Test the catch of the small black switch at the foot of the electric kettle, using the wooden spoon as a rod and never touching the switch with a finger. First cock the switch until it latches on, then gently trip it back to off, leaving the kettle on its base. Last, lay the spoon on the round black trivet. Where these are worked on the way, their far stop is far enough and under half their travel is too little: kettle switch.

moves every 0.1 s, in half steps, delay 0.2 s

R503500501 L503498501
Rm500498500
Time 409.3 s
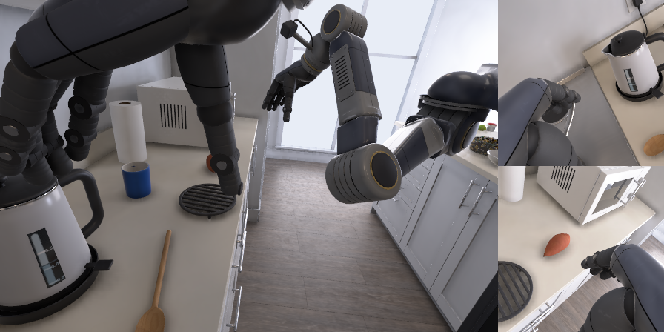C525 R520536411476597494464497593096t515488623i521606624m504606625r487607622l472604602e552546342 L484522289490598517599511494096t515512623i521394624m504394625r487393622l472396602e551524229

Ri498500500m500481499r500489501l500498501
Ri496500500m500456485r500458494l502476507
Ri495500500m502445462r502437467l506446496
Rm502459456r503449447l507439468
Ri498500500m502483469r502477457l505462455
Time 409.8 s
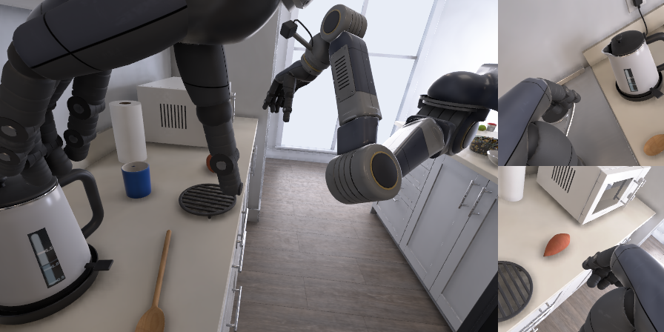C525 R520536411476597494464497593080t515488623i517606624m504561609r488562613l474577609e552546342 L484522289490598517599511494096t515512623i521394624m504394625r487393622l472396602e551524229

Rl501489465
Rm500499494r500500496l500500486
Rt500501500i500499500m500500496r500501495l500501494
R501504496501496502500t500509501i500491501m500500497e509500489
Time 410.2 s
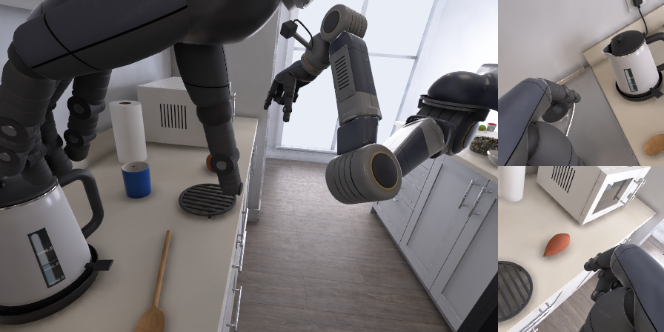C525 R520536411476597494464497593072t515488623i515605624m506544578r490539571l478538563e552546342 L484522288490598517599511494096t515512623i521394624m504394625r487393622l472396602e551524229

R495510485504490505500t500513501i500489501e524500471
R489518474508482506500t500514499i500485495e533518461
R484526465511476509500t500512493i500486489e536538469
R480532458512474511500t500513486i500486483e540552474
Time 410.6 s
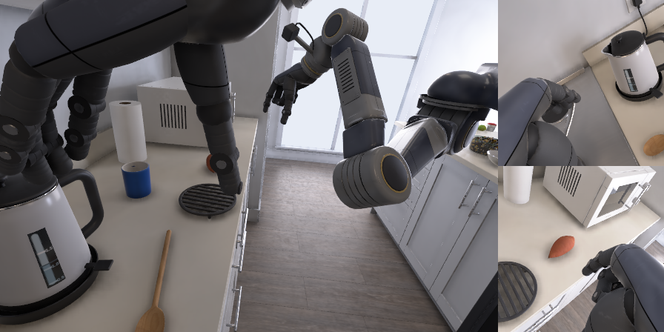C525 R519539408474596495457493590052t515501624i516592624m506544575r490540566l478539560e557547337 L484522289490598517599511494096t515512623i521394624m504394625r487393622l472396602e551524229

R476534455512472511500t501511485i501489488
R478536455514468510500t501512489i501490494
R478536455514468510500t501511495
R478536453513470513500t500507497i501495498m500500498r500500499l501500498
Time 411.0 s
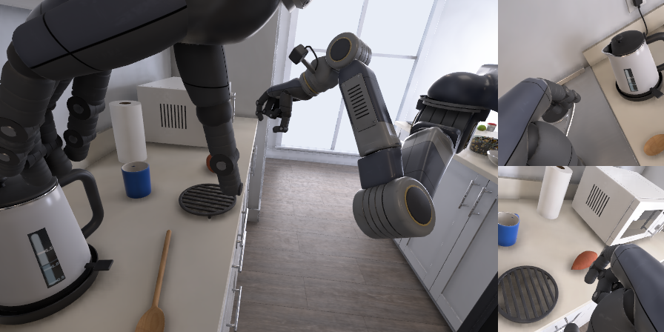C525 R513546398467595498440481577028t516516608i516575608m506544575r490540566l478539560e566559332 L484522288490598517599511494096t515512623i521394624m504394625r487393622l472396602e551524229

R478536453513468513500t500502499i500496500m500500499r501500500l501500500e546570510
R478536453512468511500t500500499i500497500r501500500e544568517
R476536455512468511500m500500501r500500501
R476534455513468513500t500502500i500498499r499500500
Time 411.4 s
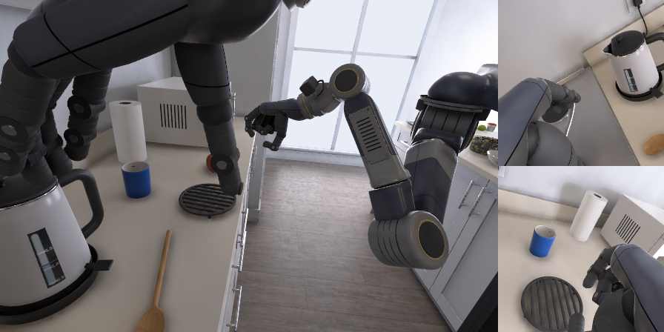C525 R507554387460592499425468559019t516523606i517569608m506544573r491540566l479539560e576574333 L484522288490598517599511494096t515512623i521394624m504394625r487393622l472396602e551524229

R478534453513470513500t501509498i502490496m500500498r499500498l500500498
R478536453514470510500t501502500i500500501m500500501r500500499l500500499
R478536453514468510500t501504499i501497499m500500499r500500499l500500499
R474538454511470509500t500497502i499505502m500500501r500500501l500500501
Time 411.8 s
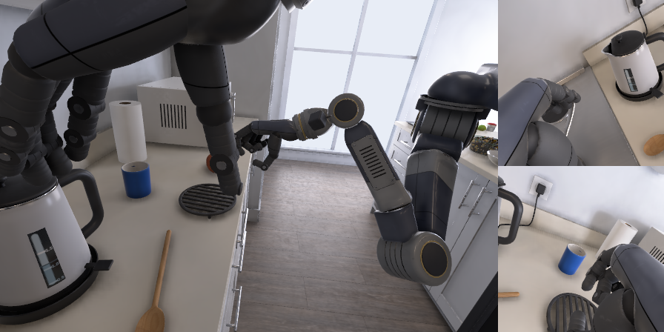C525 R501562376453588498417457536010t517528605i518563606m506544573r490540565l479539559e586586338 L484522288490598517599511494096t515512623i521394624m504394625r487393622l472396602e551524229

R469540453511472507500
R465542453510474505500m500500501
R460544450510476503500t500499500e508514516
R453546448508478499500e496504508
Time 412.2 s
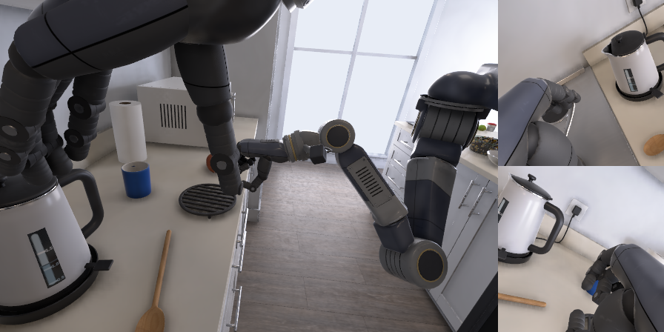C525 R494570365450586496414451513015t517526607i517568608m506544574r490540566l479539560e592594345 L484522289490598517599511494096t515512623i521394624m504394625r487393622l472396602e551524229

R448550448509480495500e486496503
R444552447508482491500
R442554446507484489500
R443550450505486490500
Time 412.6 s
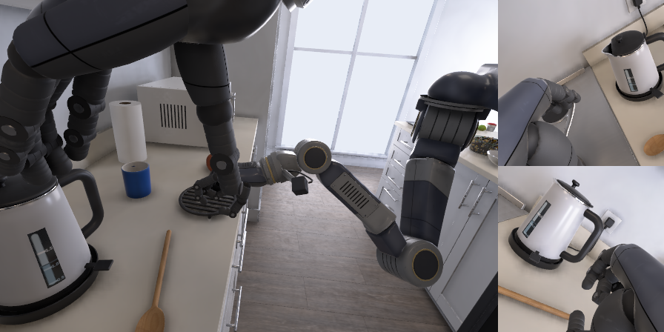C525 R482582353454589494411454496015t517526606i517568608m506544574r490540566l479539560e590594346 L484522288490598517599511494096t515512623i521394624m504394625r487393622l472396602e551524229

R450542458505490490500
R461532467504492492500
R473522475503494497500
R485512486502496499500
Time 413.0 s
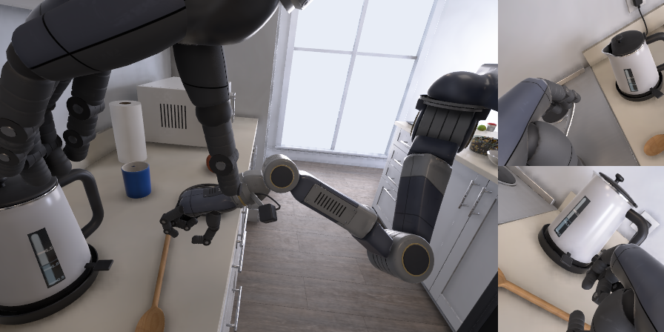C525 R471592344462592494409462487015t517526606i517568608m506544574r490540566l479539560e583590344 L484522288490598517599511494096t515512623i521394624m504394625r487393622l472396602e551524229

hold
R503498501500500500500
hold
hold
hold
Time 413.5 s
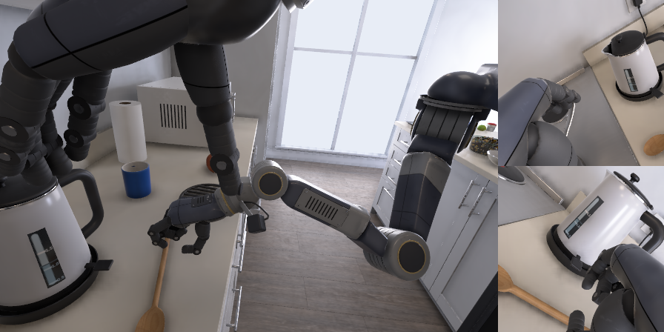C525 R469594341463593494409462485015t517526606i517568608m506544574r490540566l479539560e582589344 L484522289490598517599511494096t515512623i521394624m504394625r487393622l472396602e551524229

hold
R504498505
hold
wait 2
R494512500501500489500
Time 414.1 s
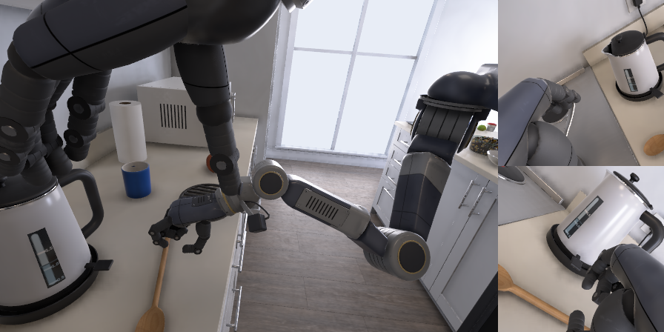C525 R469594342463593494409462485015t517526606i517568608m506544574r490540566l479539560e582589344 L484522289490598517599511494096t515512623i521394624m504394625r487393622l472396602e551524229

R484526497503500478500
R478534497505500471500
R475540496506500466500
R476540498506500468500
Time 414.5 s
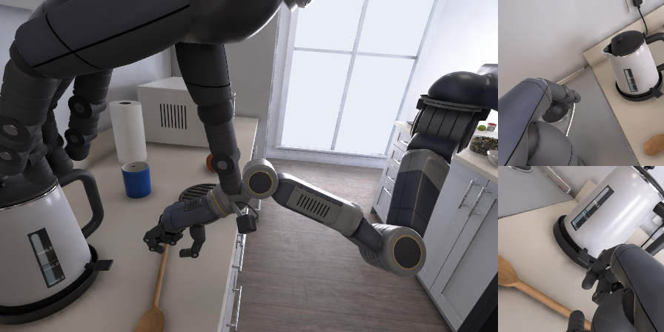C525 R467599341477597496404476484015t517526606i517568608m506544574r490540566l479539560e575584343 L484522288490598517599511494096t515512623i521394624m504394625r487393622l472396602e551524229

R480538498506500473500
R489536499502500480500e464466506
R494532500500500487500e479480505
R497526499501500496500
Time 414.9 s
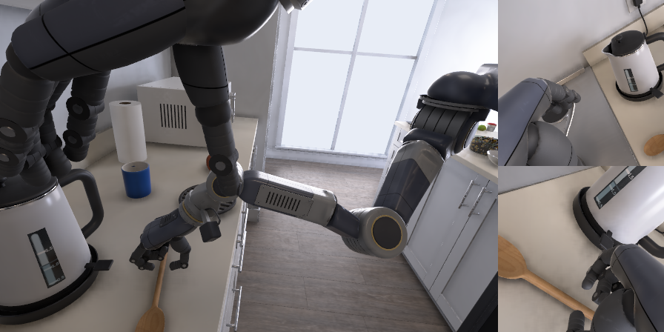C525 R463608341498600499401498484015t517526606i517568608m506544574r490540566l479539560e565575344 L484522289490598517599511494096t515512623i521394624m504394625r487393622l472396602e551524229

R501522502
R503514503 L503498503
R503510503500500500500
R503504501
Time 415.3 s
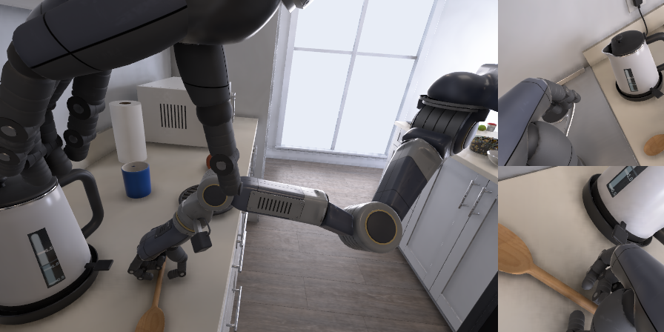C525 R462613340500600500401500484015t517526606i517568608m506544574r490540566l479539560e564576345 L484522288490598517599511494096t515512623i521394624m504394625r487393622l472396602e551524229

hold
Ri500501500
hold
Rt500504500i500496500
R501496502t500505500
R500496500
R501496502i500495500
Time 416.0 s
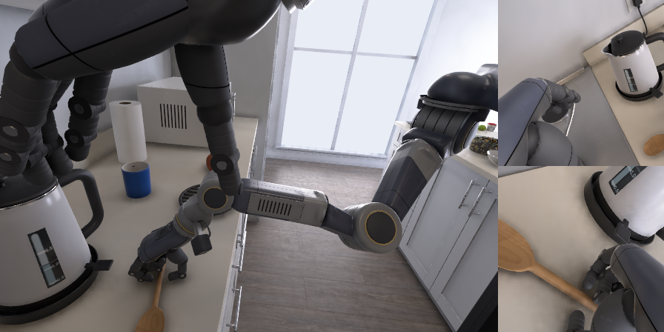C525 R462614340500600500401500484013t517527606i517567607m506544574r490540566l479539560e564576346 L484522289490598517599511494096t515512623i521394624m504394625r487393622l472396602e551524229

Rt500501500
Rt500502500i500495500
Rt500503500i500495500
R503498501t500503500i500495500
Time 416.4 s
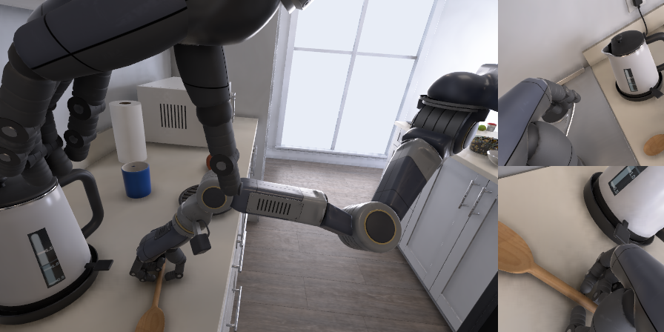C525 R462614340500600500401500484007t517531606i518562608m506544574r490540566l479539560e564575346 L484522289490598517599511494096t515512623i521394624m504394625r487393622l472396602e551524229

Rt500503500i500495500
Rt500503500i500495500
Rt501502498i501497498
Rt501508495i502491494m500500497r500500498l500500498
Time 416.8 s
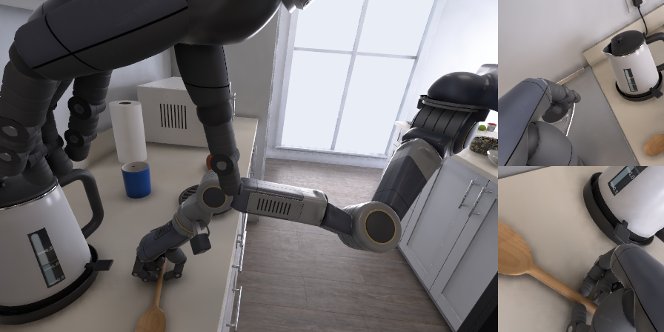C525 R462613340500600500401500484002t517534607i518557609m506544574r490540566l479539560e564575346 L484522289490598517599511494096t515512623i521394624m504394625r487393622l472396602e551524229

Rt502514491i503486490r500500497l501500497
Rt502515491i503486490m500500497
Rt502516492i503485491m500500497r500500497l501501497
Rm500500497r500500497
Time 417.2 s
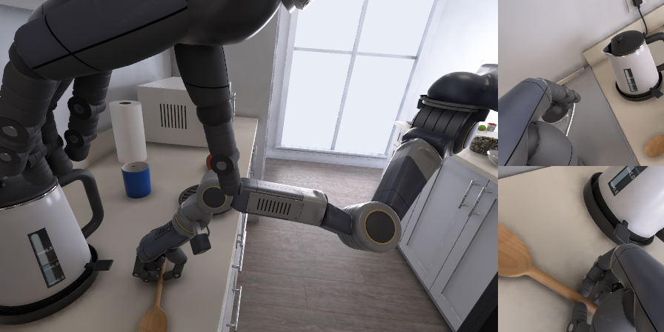C525 R462614340500600500401500484000t518535605i519555607m506544572r490540564l479539557e564575346 L484522289490598517599511494096t515512623i521394624m504394625r487393622l472396602e551524229

Rm500500497l500500498
R501496502i503484489m500500497r500500497l500500498
R499482504499502503500
R498466507500502506500m500500497r500501497l500501498
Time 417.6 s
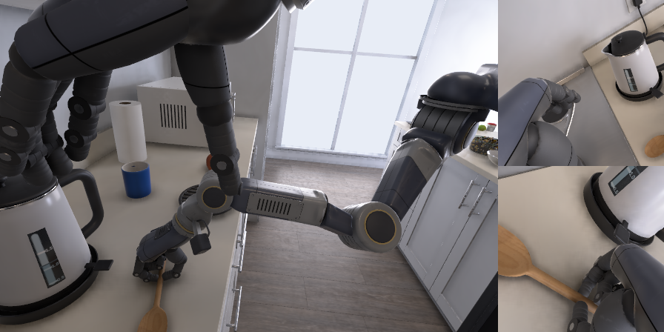C525 R462613340500600500401500484000t517536605i519556608m506544568r490540561l479540555e564575346 L484522289490598517599511494096t515512623i521394624m504394625r487393622l472396602e551524229

R494450508499504511500
R491444511498504513500m500500497l500501498
R486448520496506518500m500501498r500501499
R479460524495510523500
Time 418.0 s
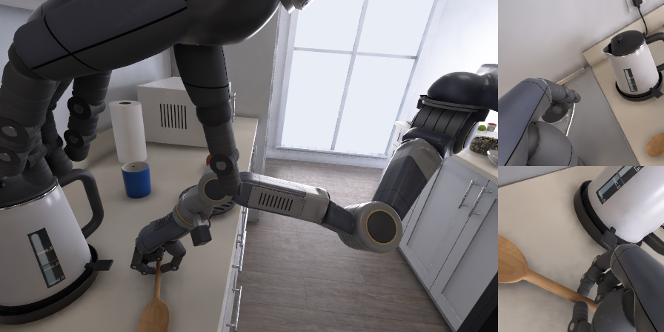C525 R460606341494600499401494486000t517536605i520555608m506544565r490541558l478541553e564574345 L484522289490598517599511494096t515512623i521394624m504394625r487393622l472396602e551524229

R474474528495512529500
R470486531496512533500r499501499l500501499
R470490531494512534500
R470490531494514534500
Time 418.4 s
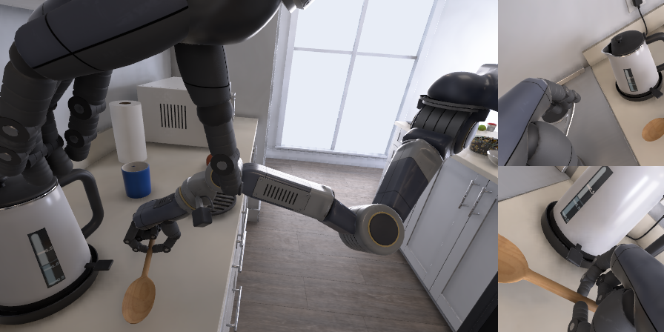C525 R454598346476597498403476494000t517536605i520555608m506545563r490541557l478541551e566578346 L484522289490598517599511494096t515512623i521394624m504394625r487393622l472396602e551524229

R467492528496512531500e504510507
R463494521496510527500
R460496512496508520500
R461500505498506513500
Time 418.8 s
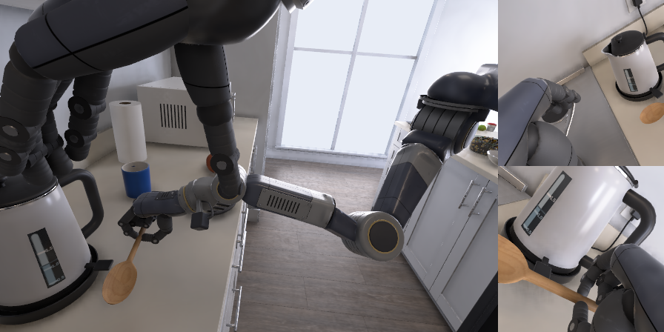C525 R445596352454589497411454503000t517536605i520555608m506545563r490542556l478542551e568581347 L484522289490598517599511494096t515512623i521394624m504394625r487393622l472396602e551524229

R470502500
R479500501499502504500
R492498501
hold
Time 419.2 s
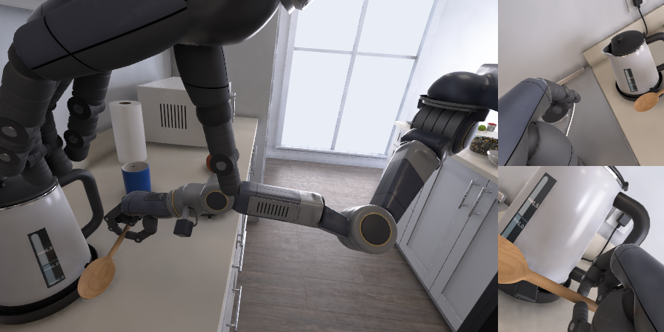C525 R437597353447585498416447507000t517536605i520555608m506545563r490542556l478542551e564578349 L484522289490598517599511494096t515512623i521394624m504394625r487393622l472396602e551524229

hold
hold
R501508502492502501500
R496518501481504500500
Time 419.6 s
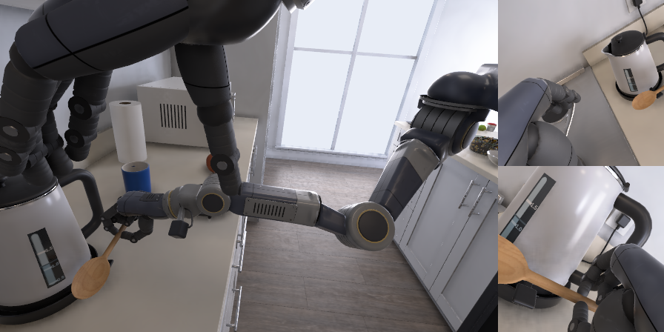C525 R436596353446584498416446507000t517536605i520555608m506545563r490542556l478542551e563577349 L484522289490598517599511494096t515512623i521394624m504394625r487393622l472396602e551524229

R494526502475506500500t504515493i503484489r500501500
R494528500472506499500
R497526499478504499500
R501520502487502500500
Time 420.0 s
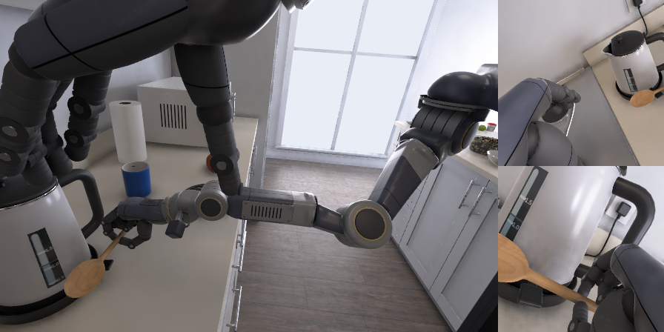C525 R435602352446583486416449519000t518536606i519555608m506545563r490543556l478542551e562577350 L484522289490598517599511494096t515512623i521394624m504394625r487393622l472396602e551524229

R503516503494500500500
R503512501496500501500
R503510501
R504510501
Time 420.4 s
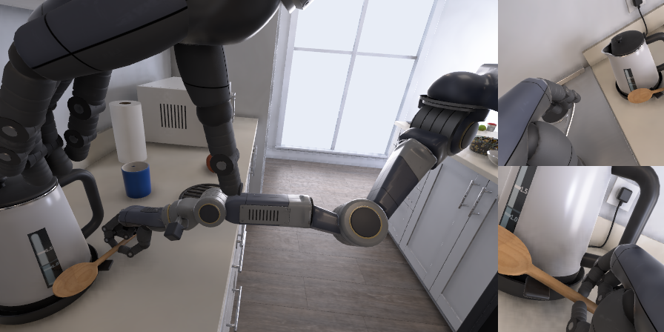C525 R434605352445582481417450523000t519536606i519555608m506545563r490543556l478542551e562578351 L484522289490598517599511494096t515512623i521394624m504394625r487393622l472396602e551524229

R507498502502500499500
R514484504506500498500
R525480504511500494500
R534482506513500494500
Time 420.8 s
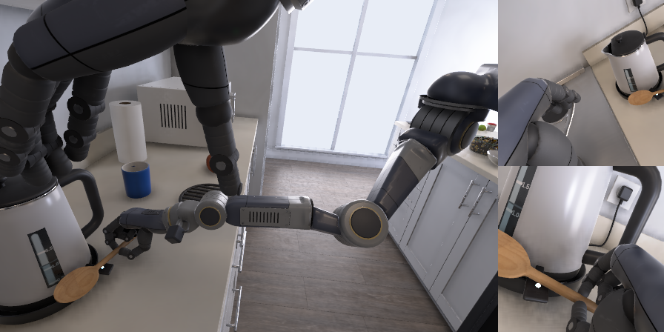C525 R435606352446583483416450523000t519536606i519555608m506545563r490543556l478542551e563579351 L484522289490598517599511494096t515512623i521394624m504394625r487393622l472396602e551524229

R540490505515500493500
R540498505516498490500
R528512503514498487500
R513524502514500485500
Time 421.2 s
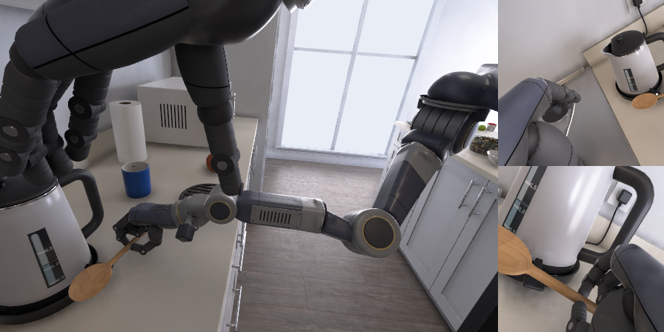C525 R443604352451587492413453517000t519536606i519555608m506545563r490543556l478542551e568581347 L484522289490598517599511494096t515512623i521394624m504394625r487393622l472396602e551524229

R501526502513500487500
R497522503509500490500e485482499
R501512502504500494500
hold
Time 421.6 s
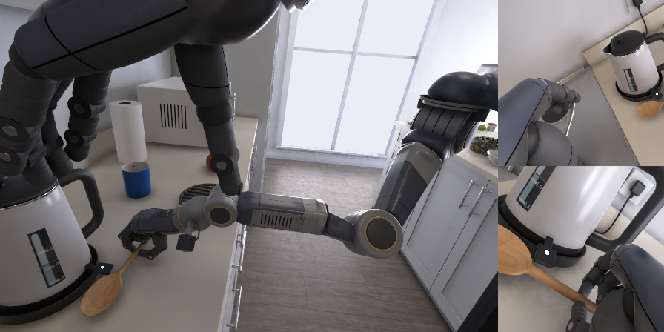C525 R444610353460592500409460513000t519536606i519555608m506545563r490543556l478542551e567579347 L484522289490598517599511494096t515512623i521394624m504394625r487393622l472396602e551524229

hold
hold
R490500501503494497500
R479500501506488494500t501515493i504484488
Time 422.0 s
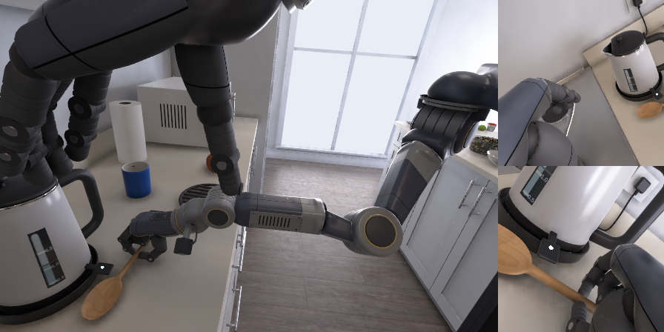C525 R444610353461592500409461512000t519536606i519555608m506545563r490543556l478542551e567579347 L484522289490598517599511494096t515512623i521394624m504394625r487393622l472396602e551524229

R473500501504488494500
R470498500503492497500
R472496499502496499500
R478494499504498501500
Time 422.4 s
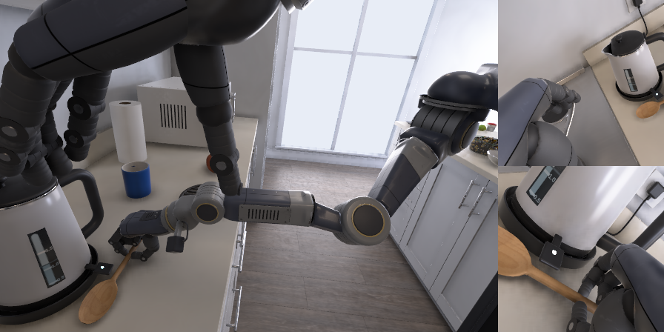C525 R438611352464593501407464504000t518536606i519555608m506545563r490543556l478542551e559574351 L484522289490598517599511494096t515512623i521394624m504394625r487393622l472396602e551524229

R489492499508500504500
R498486501511500507500
R504486499515498506500
R504486501515498506500
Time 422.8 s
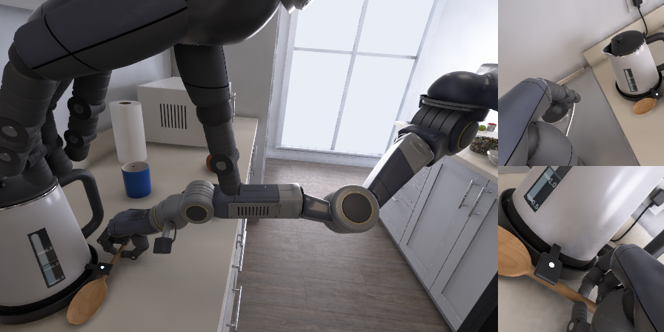C525 R435609352462592506407462501000t518536606i519555608m506545563r490543556l478542551e557571352 L484522289490598517599511494096t515512623i521394624m504394625r487393622l472396602e551524229

R504484501515500506500
R504484501515500506500
R504486501512500504500
R504492501508498504500
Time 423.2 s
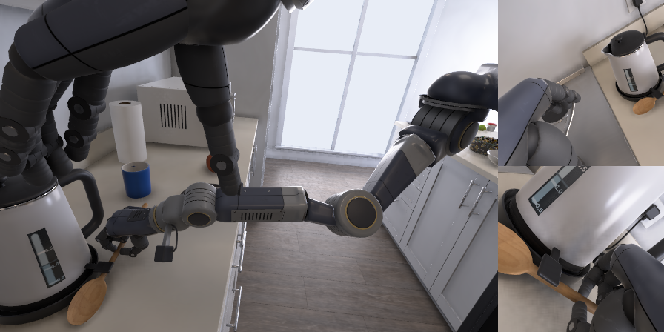C525 R435606352459590516409459496000t518536606i519555608m506545563r490543556l478542551e558573351 L484522289490598517599511494096t515512623i521394624m504394625r487393622l472396602e551524229

R510500503497498503500
R516506505489500504500
R526506508482500504500
R532504506480500505500
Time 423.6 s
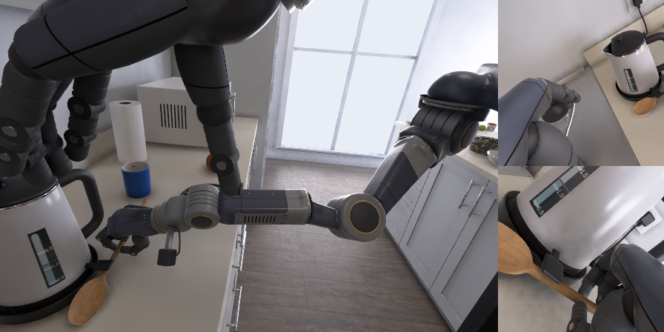C525 R436606352456589515410457496000t518536606i519555608m506545563r490543556l478542551e560575351 L484522289490598517599511494096t515512623i521394624m504394625r487393622l472396602e551524229

R536500507481500506500
R536496507483500506500e533528493
R532496508485500505500e526522495
R525496506489500504500
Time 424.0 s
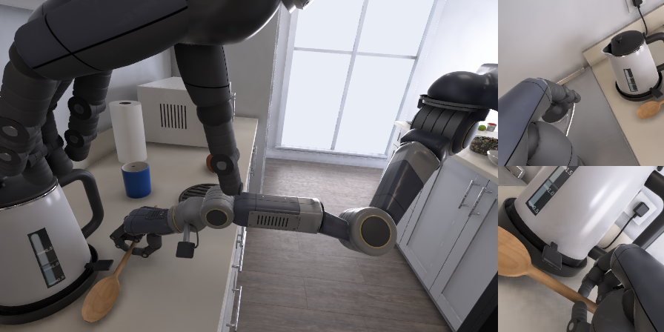C525 R443607353453588503412453502000t518536606i519555608m506545563r490543556l478542551e568582349 L484522289490598517599511494096t515512623i521394624m504394625r487393622l472396602e551524229

hold
R505500503
hold
R503498501
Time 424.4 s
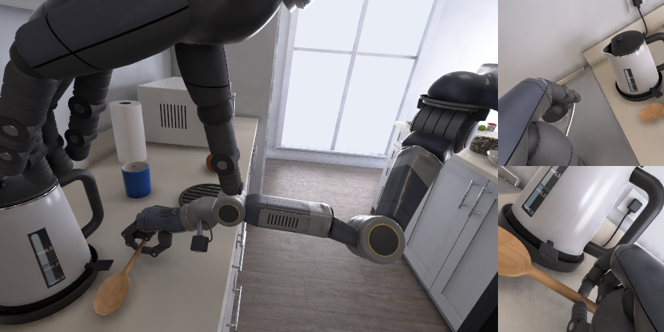C525 R446607353451587499413451504000t518536606i519555608m506545563r490543556l478542551e571585349 L484522289490598517599511494096t515512623i521394624m504394625r487393622l472396602e551524229

R506496504
R514484516
R527472531499502498500
R539462546499504498500
R546456556499504498500
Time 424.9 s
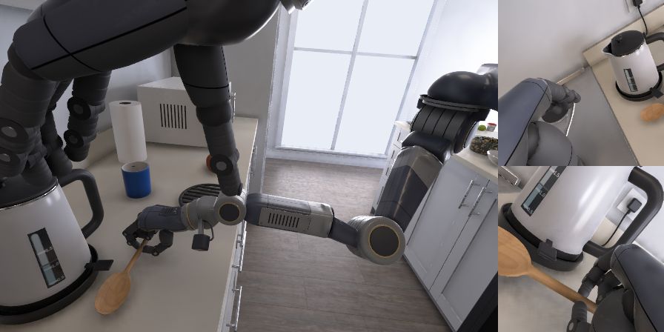C525 R447605355451587499413452505000t518536606i519555608m506545563r490543556l478542551e572586349 L484522289490598517599511494096t515512623i521394624m504394625r487393622l472396602e551524229

R549458570499506498500
R549466581499510496500
R544480593499514496500e502508512
R538490599501514496500
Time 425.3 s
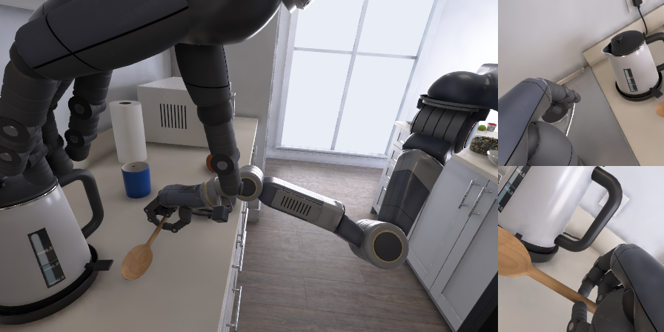C525 R457596368453588500412453509000t518536606i519555608m506545563r490543556l478542551e576591352 L484522289490598517599511494096t515512623i521394624m504394625r487393622l472396602e551524229

R536498600500516494500
R535498602500516494500
R537500602500516494500
R535500598500516494500e483498518
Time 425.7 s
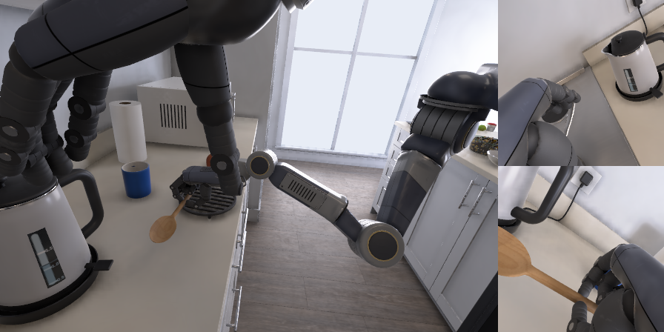C525 R465594389456590505412456519000t518536606i519555608m506545563r490543556l478542551e576592356 L484522289490598517599511494096t515512623i521394624m504394625r487393622l472396602e551524229

R531504586498512488500e474490515
R525510574494508483500e463482517
R519518557492506475500
R515524544491502467500
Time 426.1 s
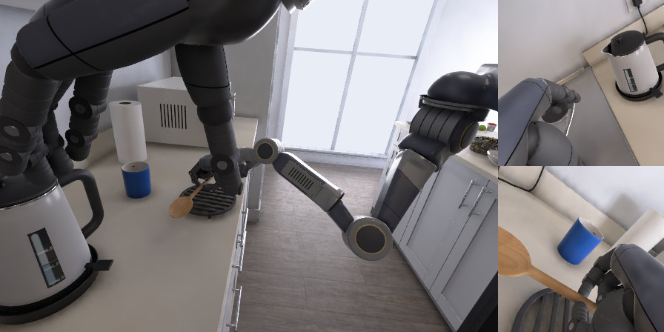C525 R473596409464593508411463528000t518536606i519555608m506545563r490543556l478542551e571591360 L484522289490598517599511494096t515512623i521394624m504394625r487393622l472396602e551524229

R511526539490500465500
R510526537489500468500
R512524530491500473500
R510524522494500481500
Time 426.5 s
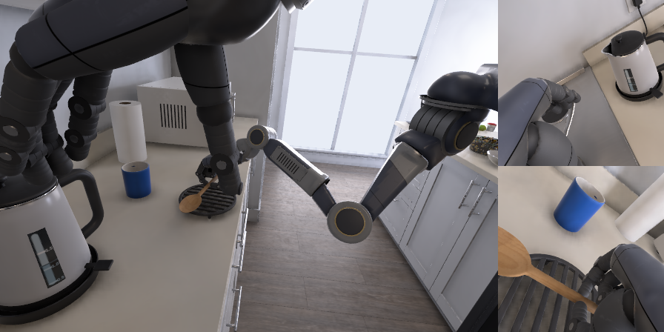C525 R476602419487599502406487531000t518536606i519555608m506545563r490543556l478542551e560584366 L484522289490598517599511494096t515512623i521394624m504394625r487393622l472396602e551524229

R506522513496500489500
R504518505
R503514501
R502510499
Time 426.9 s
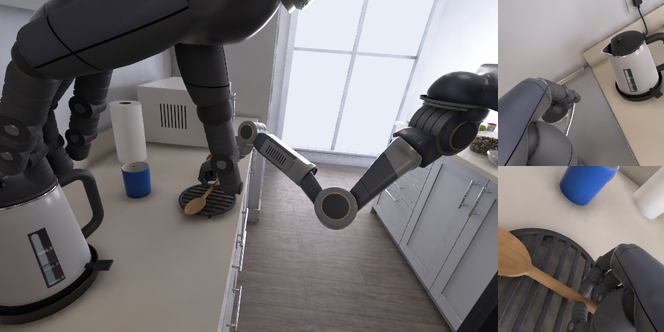C525 R478607423499600497405500532000t518536606i519555608m506545563r490543556l478542551e557582369 L484522289490598517599511494096t515512623i521394624m504394625r487393622l472396602e551524229

R502504499
hold
hold
R503500501t501507497i502491494
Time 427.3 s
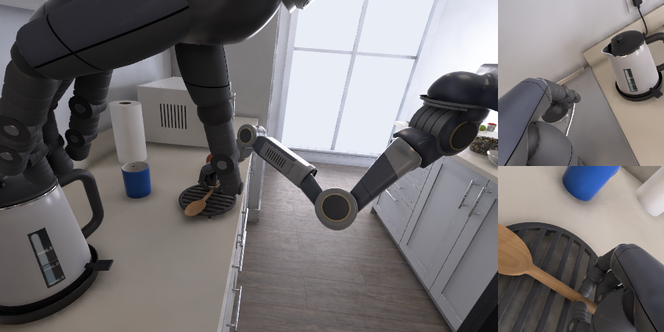C525 R478609422499600497405500532000t518536606i519555608m506545563r490543556l478542551e558583369 L484522289490598517599511494096t515512623i521394624m504394625r487393622l472396602e551524229

R503502501t501500500i500499500
Rt500499500i500501500
Rt500498500i500503500
Rt500496501i500503499
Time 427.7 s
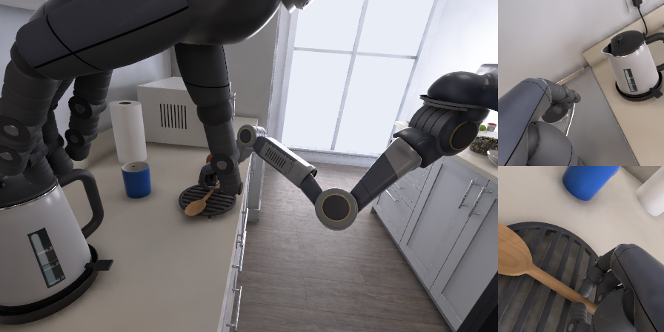C525 R478609422499600497405500532001t518534606i518556608m506545563r490543556l478542551e558583369 L484522289490598517599511494096t515512623i521394624m504394625r487393622l472396602e551524229

Rt500492500i499509499m500499503r500499502l500499501
Rt499490500i498511500m500500506r500500504l501497503
R502496499t499494499m500500506r500499503l501498506
R502484499t499499500i499503500m500500506r500498506l501499503
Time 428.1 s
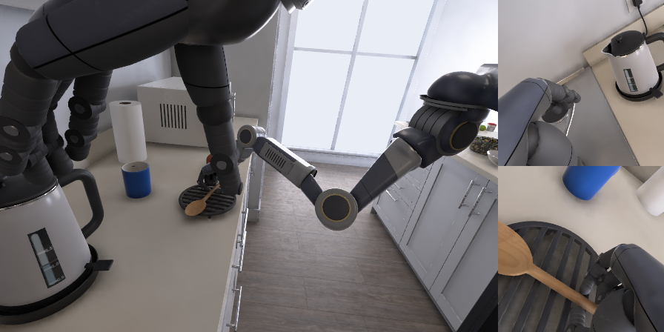C525 R478609422499600497405500532013t518526606i518565608m506544566r490542558l478541552e558583369 L484522289490598517599511494096t515512623i521394624m504394625r487393622l472396602e551524229

R503472501i500501500m500499505r500498505l500500502
R506458500501500502500m500499504r500499505l500500502
R512450498502500506500r500500502
R529444492505500515500r500500502e511506477
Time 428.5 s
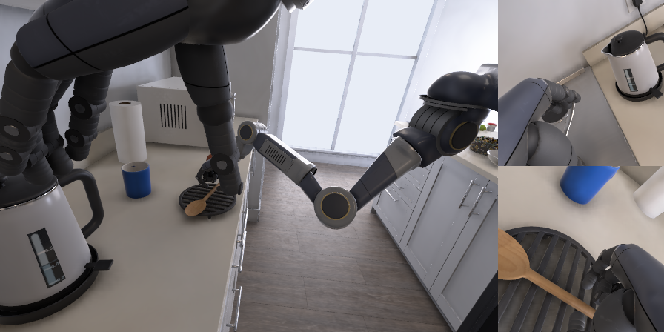C525 R478604422499600497405500532016t517525606i517569608m506543573r490540564l478540556e557581369 L484522289490598517599511494096t515512623i521394624m504394625r487393622l472396602e551524229

R549444488508502525500m500500501l500500502e535524465
R562446483510502530500
R566450484512500534500
R568450483512500536500l501500501
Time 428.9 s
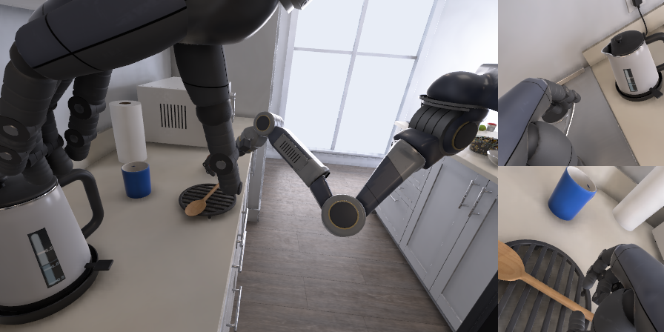C525 R486592420482598504407482532016t517525606i517569608m506543574r490540566l478540558e564586363 L484522289490598517599511494096t515512623i521394624m504394625r487393622l472396602e551524229

R567452486510502535500
R559456486508500531500
R551464487509500527500e566534501
R539472491506500519500e552526504
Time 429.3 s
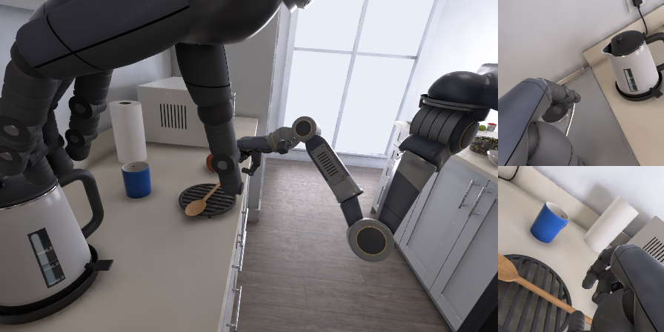C525 R499581416457590512415456529016t517525606i517569608m506543574r490540566l479540559e581597361 L484522289490598517599511494096t515512623i521394624m504394625r487393622l472396602e551524229

R528480495503500514500e539518508
R515490499501500508500
hold
hold
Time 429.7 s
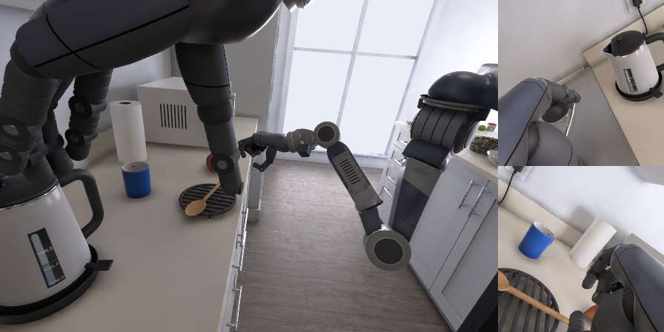C525 R505576415447584515421445528016t517525606i517569608m506543574r490540566l479540559e590602362 L484522289490598517599511494096t515512623i521394624m504394625r487393622l472396602e551524229

hold
hold
hold
R504502501
hold
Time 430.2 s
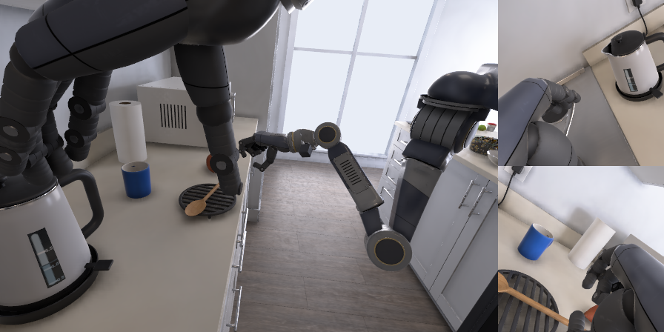C525 R505576415447584515421445528016t517525606i517569608m506543574r490540566l479540559e590602362 L484522289490598517599511494096t515512623i521394624m504394625r487393622l472396602e551524229

hold
hold
hold
hold
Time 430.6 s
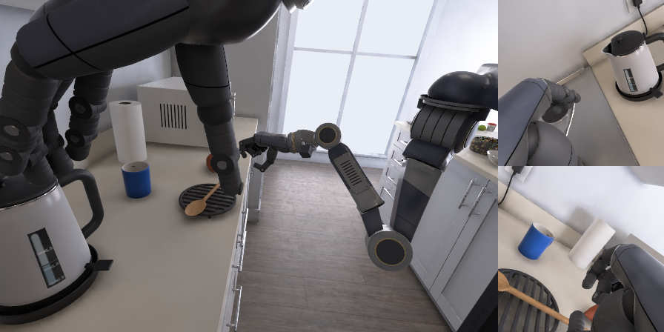C525 R505577415447584515421446528016t517525606i517569608m506543574r490540566l479540559e591602362 L484522289490598517599511494096t515512623i521394624m504394625r487393622l472396602e551524229

hold
hold
hold
hold
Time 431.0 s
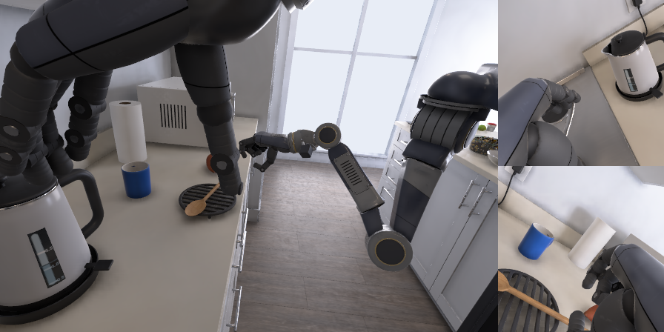C525 R505577415447584515421446528016t517525606i517569608m506543574r490540566l479540559e591602362 L484522289490598517599511494096t515512623i521394624m504394625r487393622l472396602e551524229

hold
hold
hold
hold
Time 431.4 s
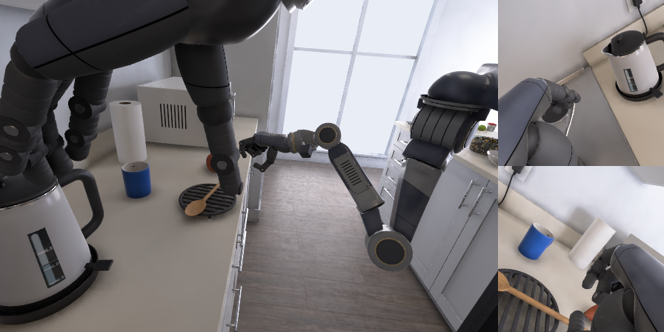C525 R505577415447584515421446528016t517525606i517569608m506543574r490540566l479540559e591602362 L484522289490598517599511494096t515512623i521394624m504394625r487393622l472396602e551524229

done
